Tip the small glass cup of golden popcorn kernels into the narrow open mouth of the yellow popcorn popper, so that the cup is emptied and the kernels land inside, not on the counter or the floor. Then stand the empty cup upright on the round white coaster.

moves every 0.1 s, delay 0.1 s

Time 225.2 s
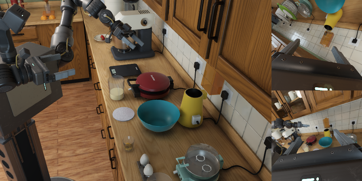C533 R439607457578507562562508422110e374615354 L503631551575550456535527590110e407589626

hold
R500498500 L500498500
R500493500e500493500 L500493500e500493500
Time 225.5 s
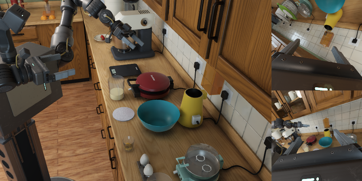C533 R439606457578507562562508422110e374615354 L503631551575550456535527590110e407589626

R500486500e500486500 L500486500e500486500
R499479500e500480500 L499480500e500480500
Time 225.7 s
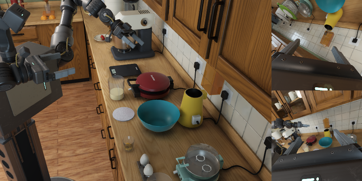C533 R439604457578507562562508422110e374612354 L503628551575550456535527590110e407586626

R499475500e499476500 L499475500e499477499
R500472500e499474501 L499472500e498475499
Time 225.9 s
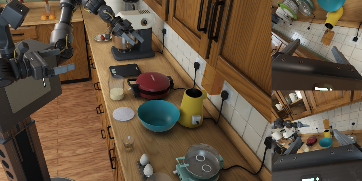C533 R439599457578507562562508422110e374607354 L503623551575550456535527590110e407582626

R500475500e500476500 L500475500e499476499
R500478500e500478500 L500477500e500478500
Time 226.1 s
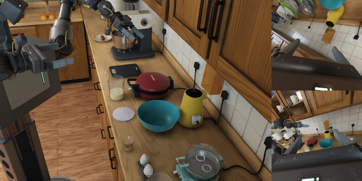C533 R439593457578507562562508422110e374602354 L503618551575550456535527590110e406577626

R500479500e500479500 L501478500e501478500
R500478500e500478500 L500478500e500478500
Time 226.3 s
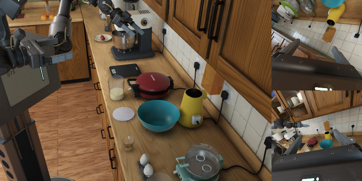C533 R439589457578507562562508422110e374598354 L503614551575550456535527590110e406573626

R500477500e500478500 L500478500e500477500
R499479500e500478500 L499479500e501478500
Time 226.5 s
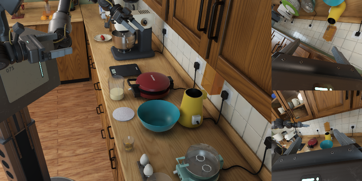C533 R439584457578507562562508422110e374593354 L503609551575550456535527590110e406568626

R499477500e500477500 L500477500e500477500
R500477500e500477500 L500477500e500477500
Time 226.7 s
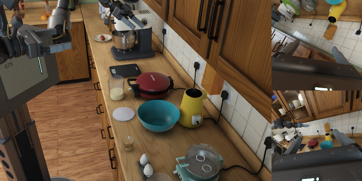C533 R439580457578507562561508422110e374589354 L503605551575550456535527590110e407563626

R500478500e500478500 L500478500e500478500
R500479500e500479500 L500479500e501479501
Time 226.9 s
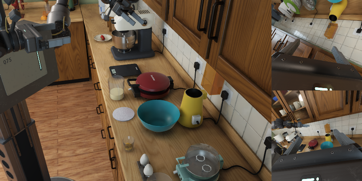C533 R439575457578507562562508422110e374584354 L503600551575550456535527590110e406559626

R500481500e500480499 L500481500e502480501
R500488500e501486499 L500487500e503484502
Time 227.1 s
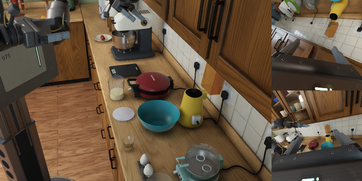C533 R439571457578507562562508422110e374580354 L503596551575550456535527590110e407555626

R500495500
hold
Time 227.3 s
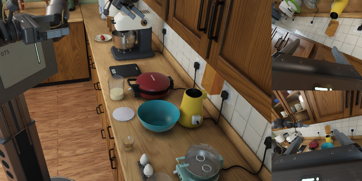C533 R439570457578507562562508422110e374578354 L503595551575550456535527590110e407553627

hold
hold
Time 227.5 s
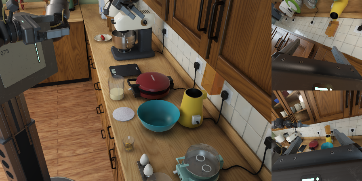C533 R439570457578507562562508422110e374578354 L503595551575550456535527590110e407553627

hold
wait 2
L501501498498500500500
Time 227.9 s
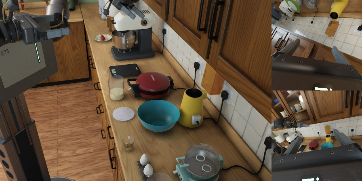C533 R439570457578507562562508422110e374578354 L503595551575550456535527590110e407553626

L504502496494499501500
L507504493490499502500
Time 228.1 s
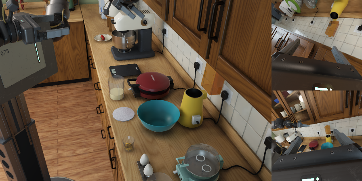C533 R439570457578507562562508422110e374578354 L503595551575549455535528589110e409554627

L509505491486498503500
L511507488483498504500e520518509
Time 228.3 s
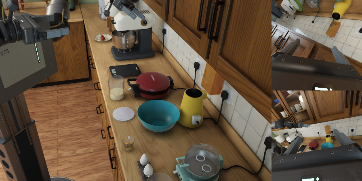C533 R439570457578507562562508422110e374578354 L505596549574547452534535587110e412557629

L513508486479497505500e524522510
L515510483475496506500e529528510
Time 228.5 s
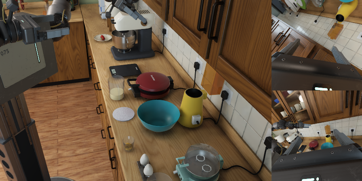C533 R439570457578507562561508422110e374578354 L507597547574542448531547582110e416561631

R500500499 L516512481471495508500e532534511
L517514479469495511500
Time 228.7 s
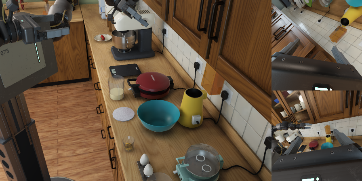C533 R439570457578507562562508422110e374578354 L510599543574535443527563573110e423568633

L518515477466495513500
L518518475464494515500
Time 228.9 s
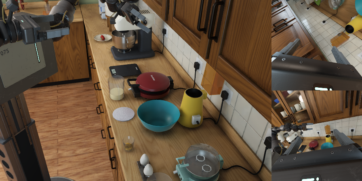C533 R439570457578507562561508422110e374578354 L515603538573526437516583553110e430576635

L517522473463493518500
L516526472462492520500
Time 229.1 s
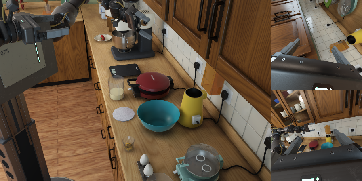C533 R439570457578507562561508422110e374578354 L518606534574519435507593536110e439586635

L514529470462492523500
L511533467462492525500
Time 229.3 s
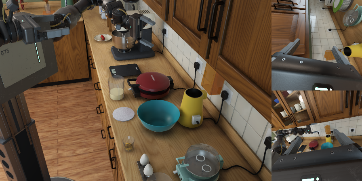C533 R439570457578507562561508422110e374578354 L521612529575513435492599510110e448597633

L508537464462492528500
L504542462463492530500e539560471
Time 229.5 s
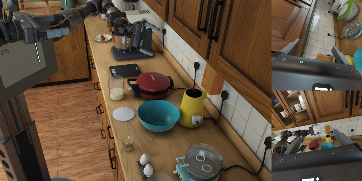C533 R439570457578507562561508422110e374578354 L523619522576509436474595482110e457610628

L501548463467491531500e535557465
L498558464472489531500e532555460
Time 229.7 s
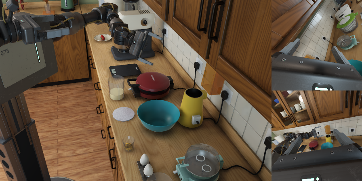C533 R439570457578507562561508422110e374578354 L524630512579509439454575452110e464621622

L495574467478486533500e526557457
L490585470484485534500e521555454
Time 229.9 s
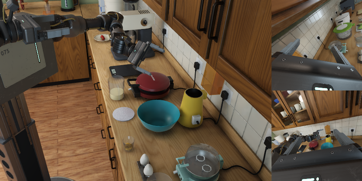C533 R439570457578507562561508422110e374578354 L524640507580515442446559440110e470632613

L482589473489484533500e514552454
L472589475493484531500e509549454
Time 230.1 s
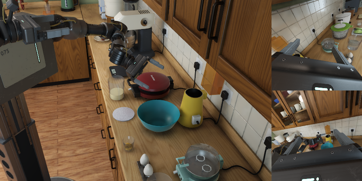C533 R439570457578507562561508422110e374578354 L522658501581528449441539429110e473643604

L463583477496485529500e505545455
L457576478498487526500e501540457
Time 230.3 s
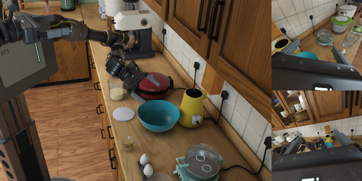C533 R439570457578507562561508422110e374578354 L516675496579543456443522421110e474653595

L454566481500488524500e499535460
L453557483501490521500e496531462
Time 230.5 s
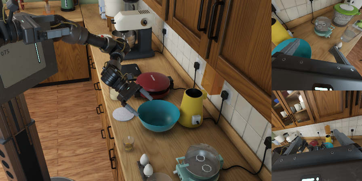C533 R439570457578507562561508422110e374578354 L507690492573556462447511416110e474660586

L454547486502491518500e493527466
L457540489503492515500e492524470
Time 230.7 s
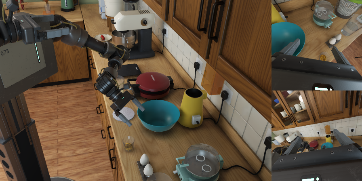C533 R439570457578507562561508422110e374578354 L498701488567566467452505412110e473665579

L463530492503494512500e493519476
L469524494502495510500e493516481
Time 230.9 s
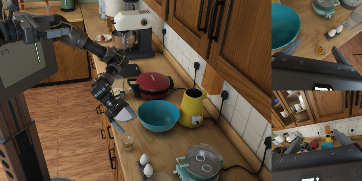C533 R439570457578507562561508422110e374578354 L490709486562573472457502410110e472669574

L478516496501497507500e494512486
L487509498501498504500e496507492
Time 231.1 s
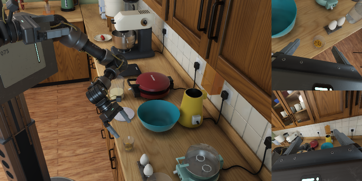C533 R439570457578507562561508422110e374578354 L484713485558577475460500408110e471671571

L494504499
hold
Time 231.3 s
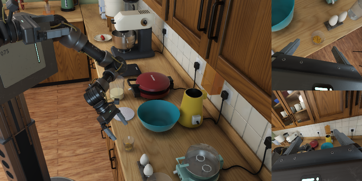C533 R439570457578507562561508422110e374578354 L482715485557579476461500408110e471672570

hold
hold
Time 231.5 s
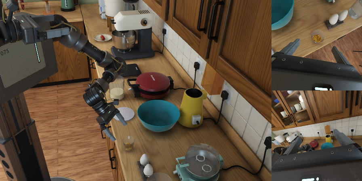C533 R439570457578507562561508422110e374578354 L482715484557579476461500408110e471672570

L502503499500500500489
L506508497
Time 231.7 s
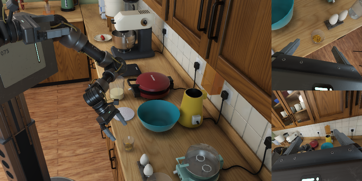C533 R439570457578507562562508422110e374578354 L482715484557579476461500408107e470672570

L512517493
L517524489
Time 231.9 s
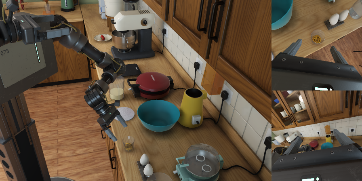C533 R439570457578507562561508422110e374578354 L484718483557579476461500408099e466676570

L520529488
L521530489
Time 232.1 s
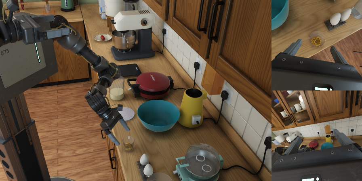C533 R439570457578507562561508422110e374578354 L488724481556579476461500408099e455686568

L519527492
L516522494
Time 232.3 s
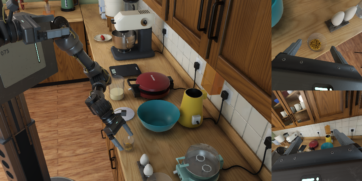C533 R439570457578507562561508422110e374578354 L492729479556579476461500408099e444693565

L512516495
L509512496
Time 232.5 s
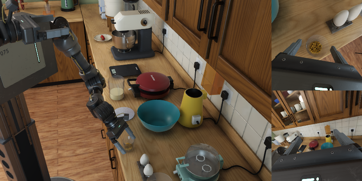C533 R439570457578507562561508422110e374578354 L495733478557579476461500408099e440695563

L505506498
hold
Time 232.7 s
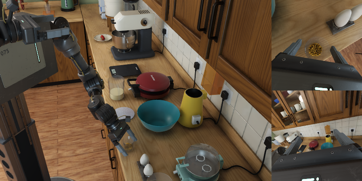C533 R439570457578507562561508422110e374578354 L496735477557579476461500408099e439696562

hold
hold
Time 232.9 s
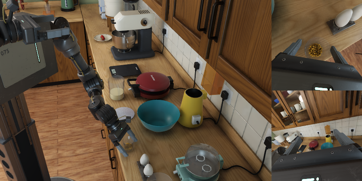C533 R439570457578507562562508422110e374578354 L496735477557579476461500408099e439695562

hold
L500500500500500500460
L500500500500500500460
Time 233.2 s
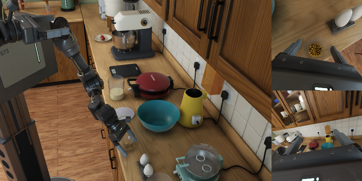C533 R439570457578507562562508422110e374578354 L496734477557579476461500408099e439695562

L500500500500500500460
L500500500500500500460
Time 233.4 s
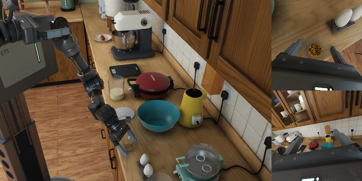C533 R439570457578507562562508422110e374578354 L496735477557579476461500408083e439695562

L500500500500500500460
L500500500500500500460
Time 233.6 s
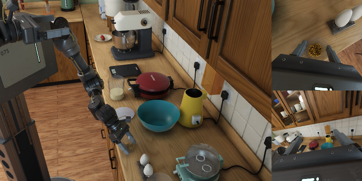C533 R439570457578507562562508422110e374578354 L496735477557579476461500408059e439695562

L500500500500500500460
L500500500500500500490
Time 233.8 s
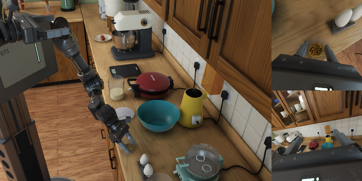C533 R439570457578507562561508422110e374578354 L496735477557579476461500408057e439695562

L500497500500500500490
L500492500500500500490
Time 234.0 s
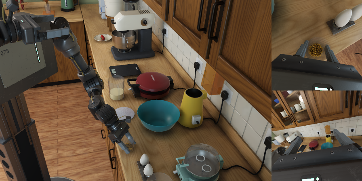C533 R439570457578507562561508422110e374578354 L496735477557579476461500408057e439695562

L501482501
L501471501
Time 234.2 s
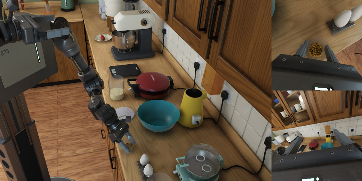C533 R439570457578507562561508422110e374578354 L496733477557579476461500408057e440695562

L503459502499498500500
L505450504497497500500
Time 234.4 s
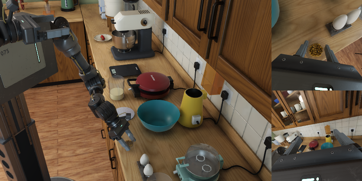C533 R439570457578507562562508422110e374578354 L496726478557579476461500408057e445692563

L510446507495495501500
L513447510494494501500
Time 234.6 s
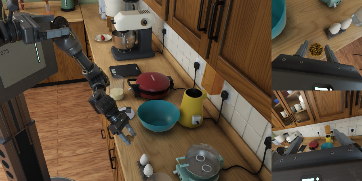C533 R439570457578507562561508422110e374578354 L497716479557578475463498407057e450690564

L517448513494493501500
L522450517493492500500
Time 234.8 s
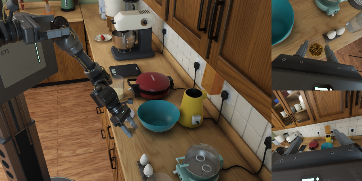C533 R439570457578507562562508422110e374578354 L500705481558577474467493406056e453688564

L527455521492491500500
L532461525491491500500
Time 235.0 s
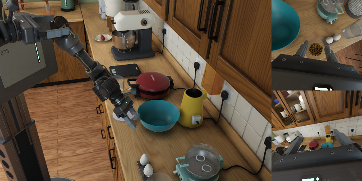C533 R439570457578507562562508422110e374578354 L505695485559576474472488405056e454688563

L536466528491490500500
L538472530491490500500e500502487
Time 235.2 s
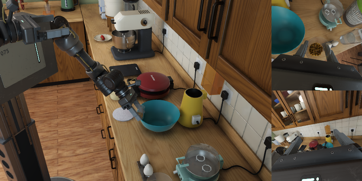C533 R439570457578507562562508422110e374578354 L511688490560575472478482404056e452689560

L541476531492490500500
L543481533492491500500
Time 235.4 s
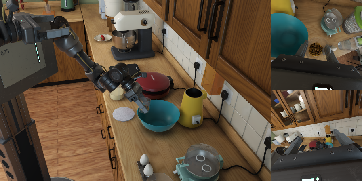C533 R439570457578507562562508422110e374578354 L519682496562573472485476404056e453689557

L545484534492491500500
L546489534492491500500
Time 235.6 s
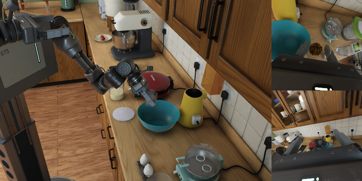C533 R439570457578507562561508422110e374578354 L527679503563572471490470405056e452690550

L547491533493491500500
L548494532494491500500
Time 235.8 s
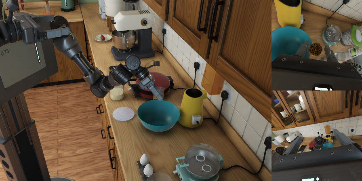C533 R439570457578507562561508422110e374578354 L536676509565570470496464407056e454688540

L548496530495492500500
L549498529495493501500
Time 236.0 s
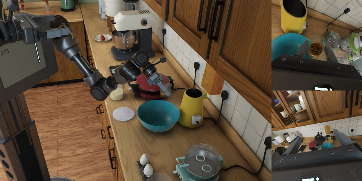C533 R439570457578507562561508422110e374578354 L546675516566569471501460408056e457684531

L547499525495494501500
L543500520496495500500
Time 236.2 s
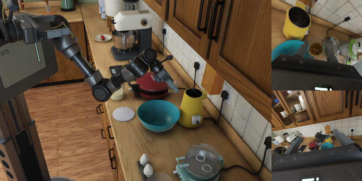C533 R439570457578507562561508422110e374578354 L555675522567568471505457410056e463677523

L534501514498496500500
L523501508499497500500
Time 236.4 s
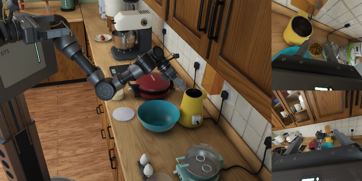C533 R439570457578507562561508422110e374578354 L563675525568567471508454412056e467671518

L513500504
L505499501
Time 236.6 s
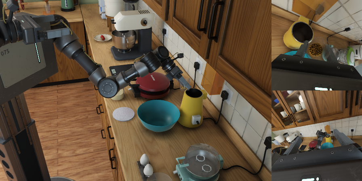C533 R439570457578507562561508422110e374578354 L567676527568567471509453412056e469668516

hold
hold
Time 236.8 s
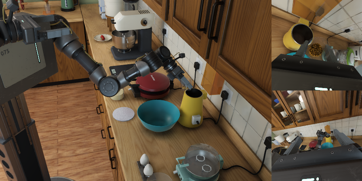C533 R439570457578507562561508422110e374578354 L568675527568567472510453412056e469668516

hold
hold
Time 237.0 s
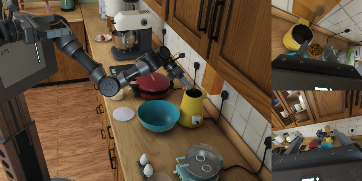C533 R439570457578507562561508422110e374578354 L568675527568567472510453412056e469668516

hold
L501500500498499500500
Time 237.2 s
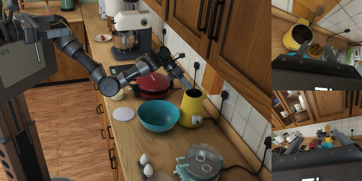C533 R439570457578507562561508422110e374578354 L568675527568567472510454412057e469668516

L502500500496498500500
L505500499493495500500
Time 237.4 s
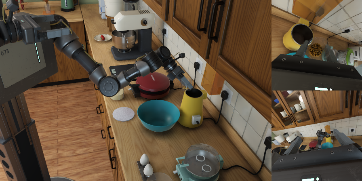C533 R439570457578507562561508422110e374578354 L569676527569566471511450414057e469667515

L507500499490493500500
L509502498487491501500
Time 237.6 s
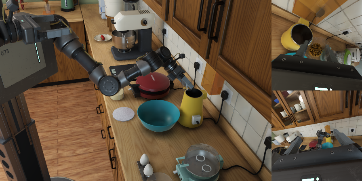C533 R439570457578507562561508422110e374578354 L570676527570565470515446417057e470664511

L510502498485491501500
L510502499484490501500
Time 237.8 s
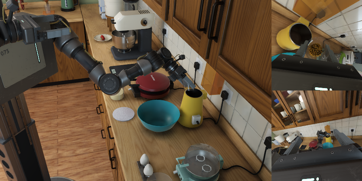C533 R439570457578507562561508422110e374578354 L572676526572562468520438424056e471659507

L510502499483490502500
L510502499483491502500e511470488
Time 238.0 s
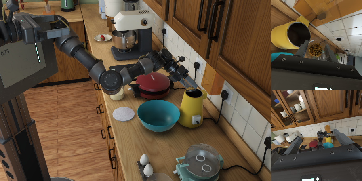C533 R439570457578507562561508422110e374578354 L574677526573559466525429434056e472654504

L511501499482491502500
L511501499482492503500
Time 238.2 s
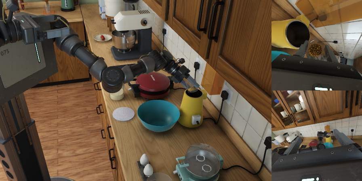C533 R439570457578507562561508422110e374578354 L577677526575554462531420448056e475647502

L510502499483492504500
L509501500483492504500
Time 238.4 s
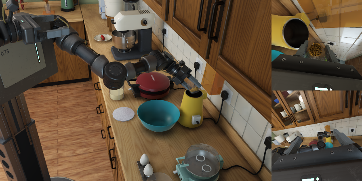C533 R439570457578507562561508422110e374578354 L579678526576552460534417457056e477643502

L509501500482492504500
L508500500482493504500
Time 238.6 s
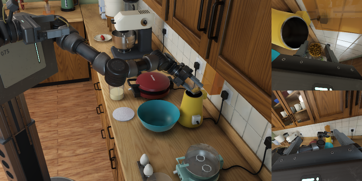C533 R439570457578507562561508422110e374578354 L581678526577549459539413470056e480639503

L507500500482494504500
L506500501483494504500
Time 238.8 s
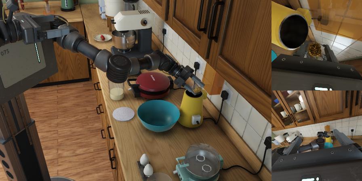C533 R439570457578507562561508422110e374578354 L582678526577545456542411482056e482635504

L505500500483494504500
L503500501485495504500
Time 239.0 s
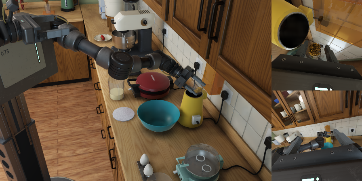C533 R439570457578507562561508422110e374578354 L583679526578542454545411495056e484633506

L502499501486496504500
L500500501487496504500
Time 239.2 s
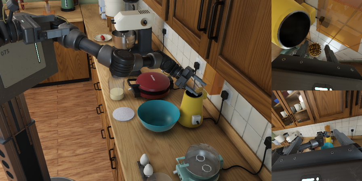C533 R439570457578507562561508422110e374578354 L584679526578540452547412505056e485631507

L500499501487496503500
L500499501487497503500
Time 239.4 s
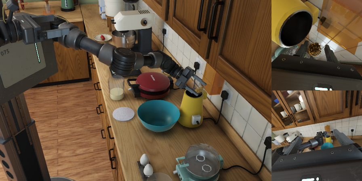C533 R439570457578507562561508422110e374578354 L584679526579536451549415517056e486629509

L500499501487497503500
L499499501486497503500
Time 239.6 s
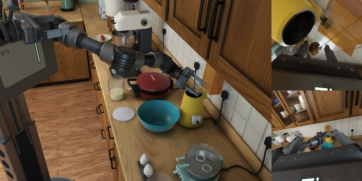C533 R439570457578507562562508422110e374578354 L584678526579534449550417523056e487628510

L499499501486497503500
L499499502486497503500
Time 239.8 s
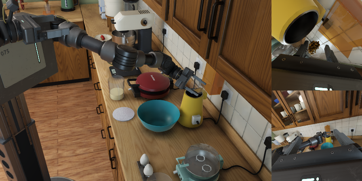C533 R439570457578507562562508422110e374578354 L584679526580530448551421533056e488627512

L499498502487497502500
L498498502487498502500
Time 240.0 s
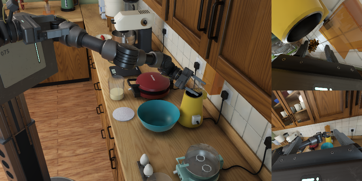C533 R439570457578507562562508422110e374578354 L584678527581527447552425541056e489625514

L498498502486498502500
L498498503486498502500
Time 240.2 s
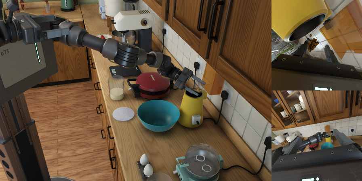C533 R439570457578507562562508422110e374578354 L584678527581523446552430548056e490625516

L498498502486498502500
L498497503486499501500
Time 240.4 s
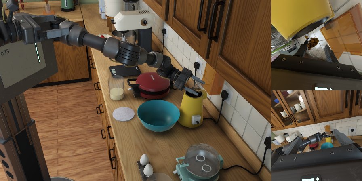C533 R439570457578507562562508422110e374578354 L583678528582518445552436556056e491624518

L498497503486499501500
L498497503486499501500
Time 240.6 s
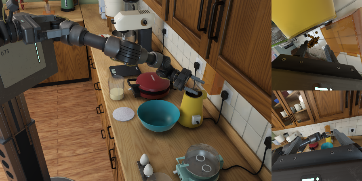C533 R439570457578507562562508422110e374578354 L583677528582512444552443564056e492624520

L498497503488500501500
L498498502490500500500
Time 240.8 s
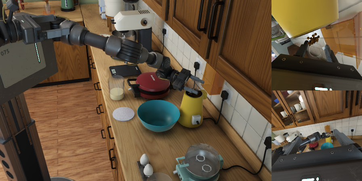C533 R439570457578507562562508422110e374578354 L583677529582508443552449568056e493624522

L499499502494500500500
L499499501497500500500
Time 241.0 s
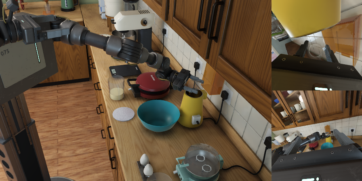C533 R439570457578507562562508422110e374578354 L582677529582505443552451570056e493624524

hold
hold
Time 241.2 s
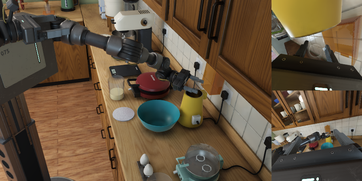C533 R439570457578507562561508422110e374578354 L582676529582505443552452571056e493625524

hold
hold
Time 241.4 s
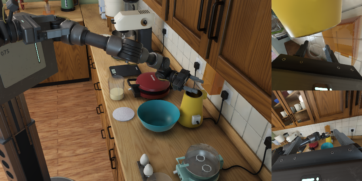C533 R439570457578507562561508422110e374578354 L582676529582505443552452571056e493625524

hold
L495499500502500500500
L490497501504501499500
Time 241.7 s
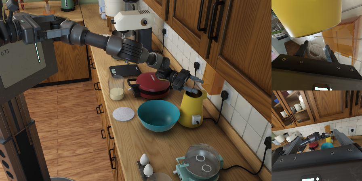C533 R439570457578507562561508422110e374578354 L582676530582506443552451570056e493625523

L481496501508502498500
L474495502512503497500
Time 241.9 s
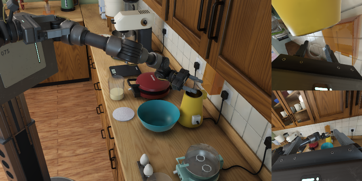C533 R439570457578507562562508422110e374578354 L580676530582507443552449568056e491625520

L470494502516504496500
L468494503518505495500
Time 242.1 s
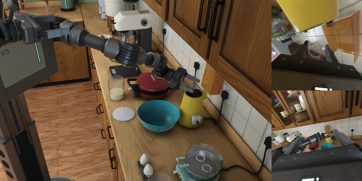C533 R439570457578507562562508422110e374578354 L574675530581511442553442562056e488628513

L469496503519505495500
L470498503519505496500
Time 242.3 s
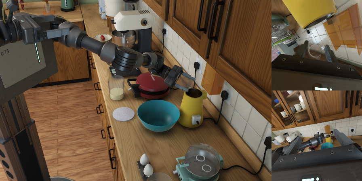C533 R439570457578507562562508422110e374578354 L568674531579516441553433552056e484633507

L472500504520505496500
L472501504520505496500
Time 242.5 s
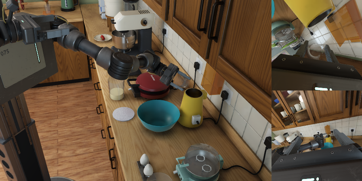C533 R439570457578507562562508422110e374578354 L562674531577523441553425541056e479640503

L473502504519505496500
L473502503519505497500
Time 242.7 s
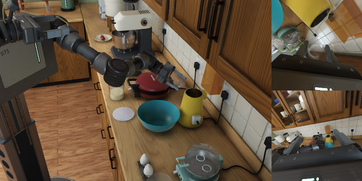C533 R439570457578507562562508422110e374578354 L557674532576529442552419528056e475646500

L474503504519505497500
L474504504520504498500
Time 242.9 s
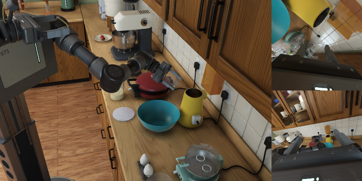C533 R439570457578507562562508422110e374578354 L551675533575536444552416515056e470653499

L474505505520504498500
L473506504520505498500
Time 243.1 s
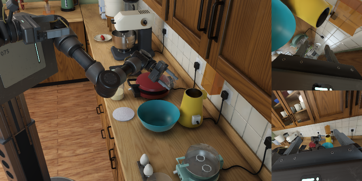C533 R439570457578507562562508422110e374578354 L546675533573543447551414501056e464660498

L474506505519505498500
L474507505519504499500
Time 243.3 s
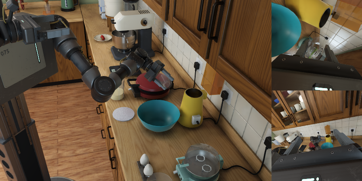C533 R439570457578507562562508422110e374578354 L541677534572549451550414487056e458666499

L474508506519504499500
L473508507520504499500e468534515
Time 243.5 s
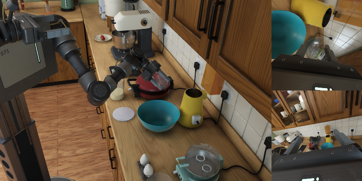C533 R439570457578507562562508422110e374578354 L536678535571555456549417475056e452673500

L473509507520504500500e464539525
L473510507519504501500e462540532
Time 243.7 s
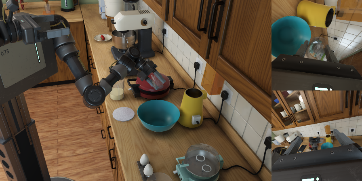C533 R439570457578507562562509422110e374578354 L530680536570561462548421461056e445681505

L473512507519504501500e461539540
L472513507519503501500e460536544
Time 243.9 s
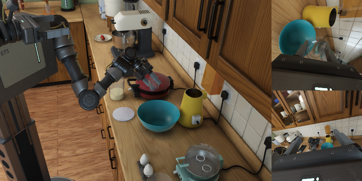C533 R439570457578507562562508422110e374578354 L525682538568566469548428450056e437689512

L471514507520503502500e459532546
L471514508520503502500e462525546
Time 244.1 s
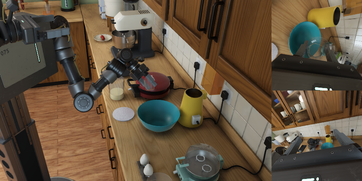C533 R439570457578507562562508422110e374578354 L519685539567571478547436439056e428696522

L470516508520503503500e463520550
L470519508519503503500e466516555
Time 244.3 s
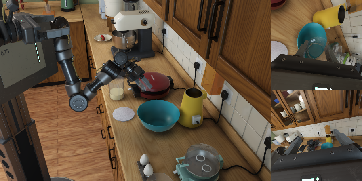C533 R439570457578507562562508422110e374578354 L511689541565575489547449428056e420700532

L470521507519502504500e470511558
L469523508519501504500
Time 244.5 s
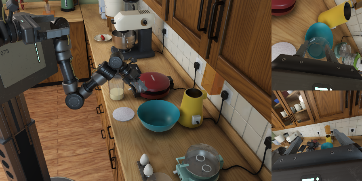C533 R439570457578507562562508422110e374578354 L507692542563577496547458423056e414703545

L469527508519501505500
L469531508519501506500
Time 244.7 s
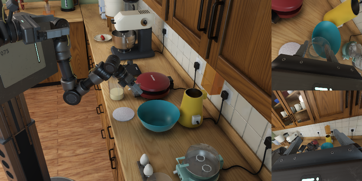C533 R439570457578507562562508422110e374578354 L500697543561579507548470417056e410703557

L470538508519500506500
L473543508518499506500
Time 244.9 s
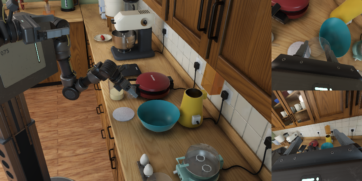C533 R439570457578507562562508422110e374578354 L494703544558580517548483414056e408702567

L480545507513499504500
L487541504507499503500
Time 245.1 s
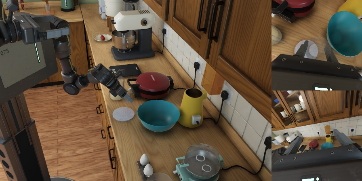C533 R439570457578507562562508422110e374578354 L489712546555579527549496413056e409699576

L494531503
L498520501
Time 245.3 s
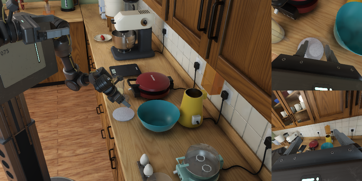C533 R439570457578507562561508422110e374578354 L486720546554579530549500413056e411698581

L499509500
L499503500
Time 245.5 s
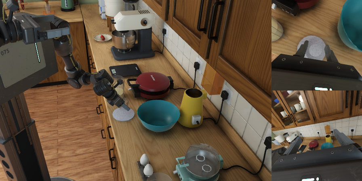C533 R439570457578507562561508422110e374578354 L486724547553579530550500413056e412697582

hold
hold
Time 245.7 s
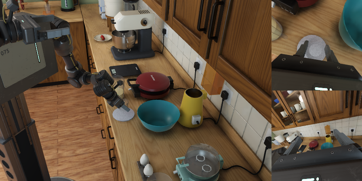C533 R439570457578507562561508422110e374578354 L486724547553579530550500413056e412697583

hold
L501502499
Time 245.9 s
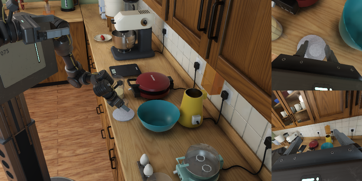C533 R439570457578507562562508422110e374578354 L486724547553579530550500413056e412697583

L502506497
L502512495
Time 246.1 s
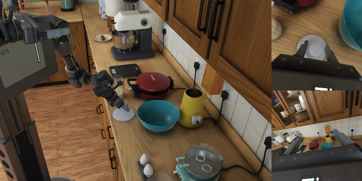C533 R439570457578507562562508422110e374578354 L486725546553579530550500413056e413697583

L502517494
L502516495e515496504
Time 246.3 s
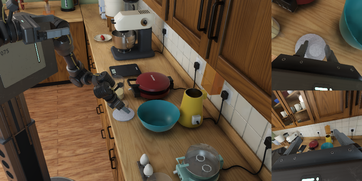C533 R439570457578507562561508422110e374578354 L487729545554579530550500413056e417696584

L501513498e511497503
L500509499500500500500
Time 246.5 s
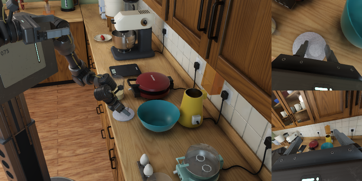C533 R439570457578507562561508422110e374578354 L487732544553579530550500413056e419695585

L499507500
hold
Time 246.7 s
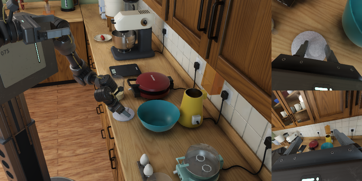C533 R439570457578507562561508422110e374578354 L487733544554579531550500413056e421694586

hold
hold
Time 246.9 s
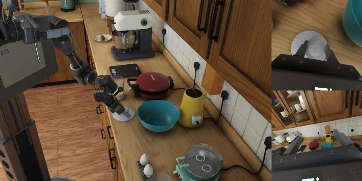C533 R439570457578507562562508422110e374578354 L487733544554579530550500413056e421694586

L500501501500500500530
hold
hold
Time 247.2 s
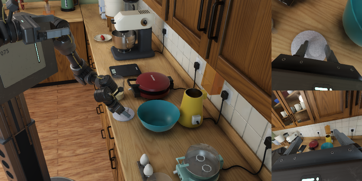C533 R439570457578507562562508422110e374578354 L487733544554579530550500413063e421694586

hold
hold
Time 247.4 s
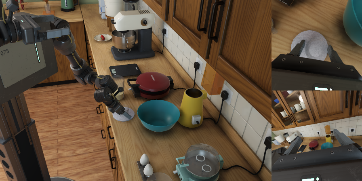C533 R439570457578507562562508422110e374578354 L487733545554579530550500413087e421694586

hold
L500499499
L499496498
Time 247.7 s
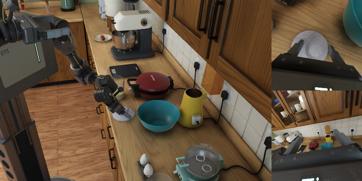C533 R439570457578507562561508422110e374578354 L487733544554579530550500413086e421694586

L498491498
L497482498
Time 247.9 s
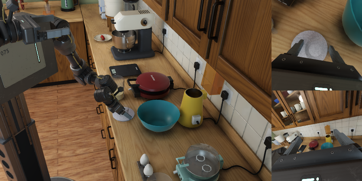C533 R439570457578507562561508422110e374578354 L487732544554579530550500413086e420695585

L497473498
L497464498
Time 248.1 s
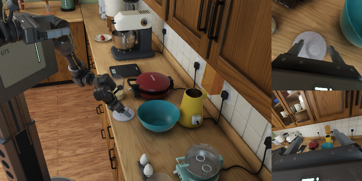C533 R439570457578507562562508422110e374578354 L486727544553579530550500413086e415697582

L498458500e477513467
L499460500
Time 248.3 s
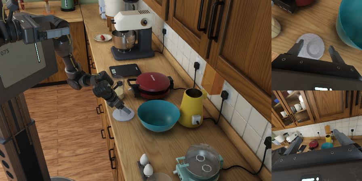C533 R439570457578507562562508422110e374578354 L486719543553579530550500413086e410699575

L500466500
L501476500
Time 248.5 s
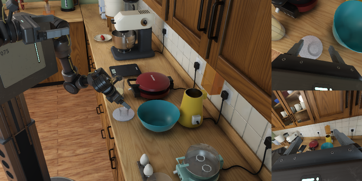C533 R439570457578507562562508422110e374578354 L485712543553579530549500413086e408701570

L501485501
L500493501
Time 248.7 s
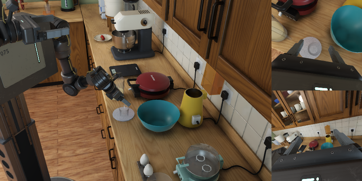C533 R439570457578507562562508422110e374578354 L485708543553579530550500413086e408702567

L500497501
hold
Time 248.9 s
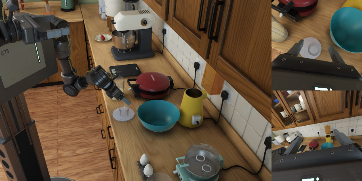C533 R439570457578507562562508422110e374578354 L485708544554579530550500413086e408702567

hold
hold
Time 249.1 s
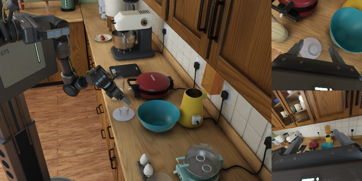C533 R439570457578507562562508422110e374578354 L485708544554579530550500413086e408702567

hold
hold
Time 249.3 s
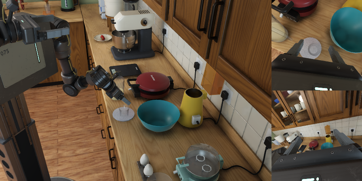C533 R439570457578507562562508422110e374578354 L485708544554579530550500413086e408702567

hold
hold
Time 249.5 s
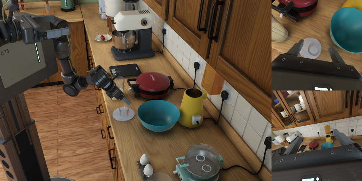C533 R439570457578507562562508422110e374578354 L486708544554579530550500413086e408702567

hold
hold
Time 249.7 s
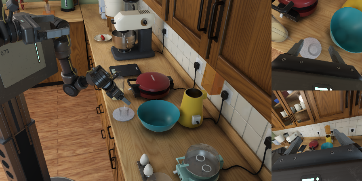C533 R439570457578507562562508422110e374578354 L485708544554579530550500413086e408702567

done
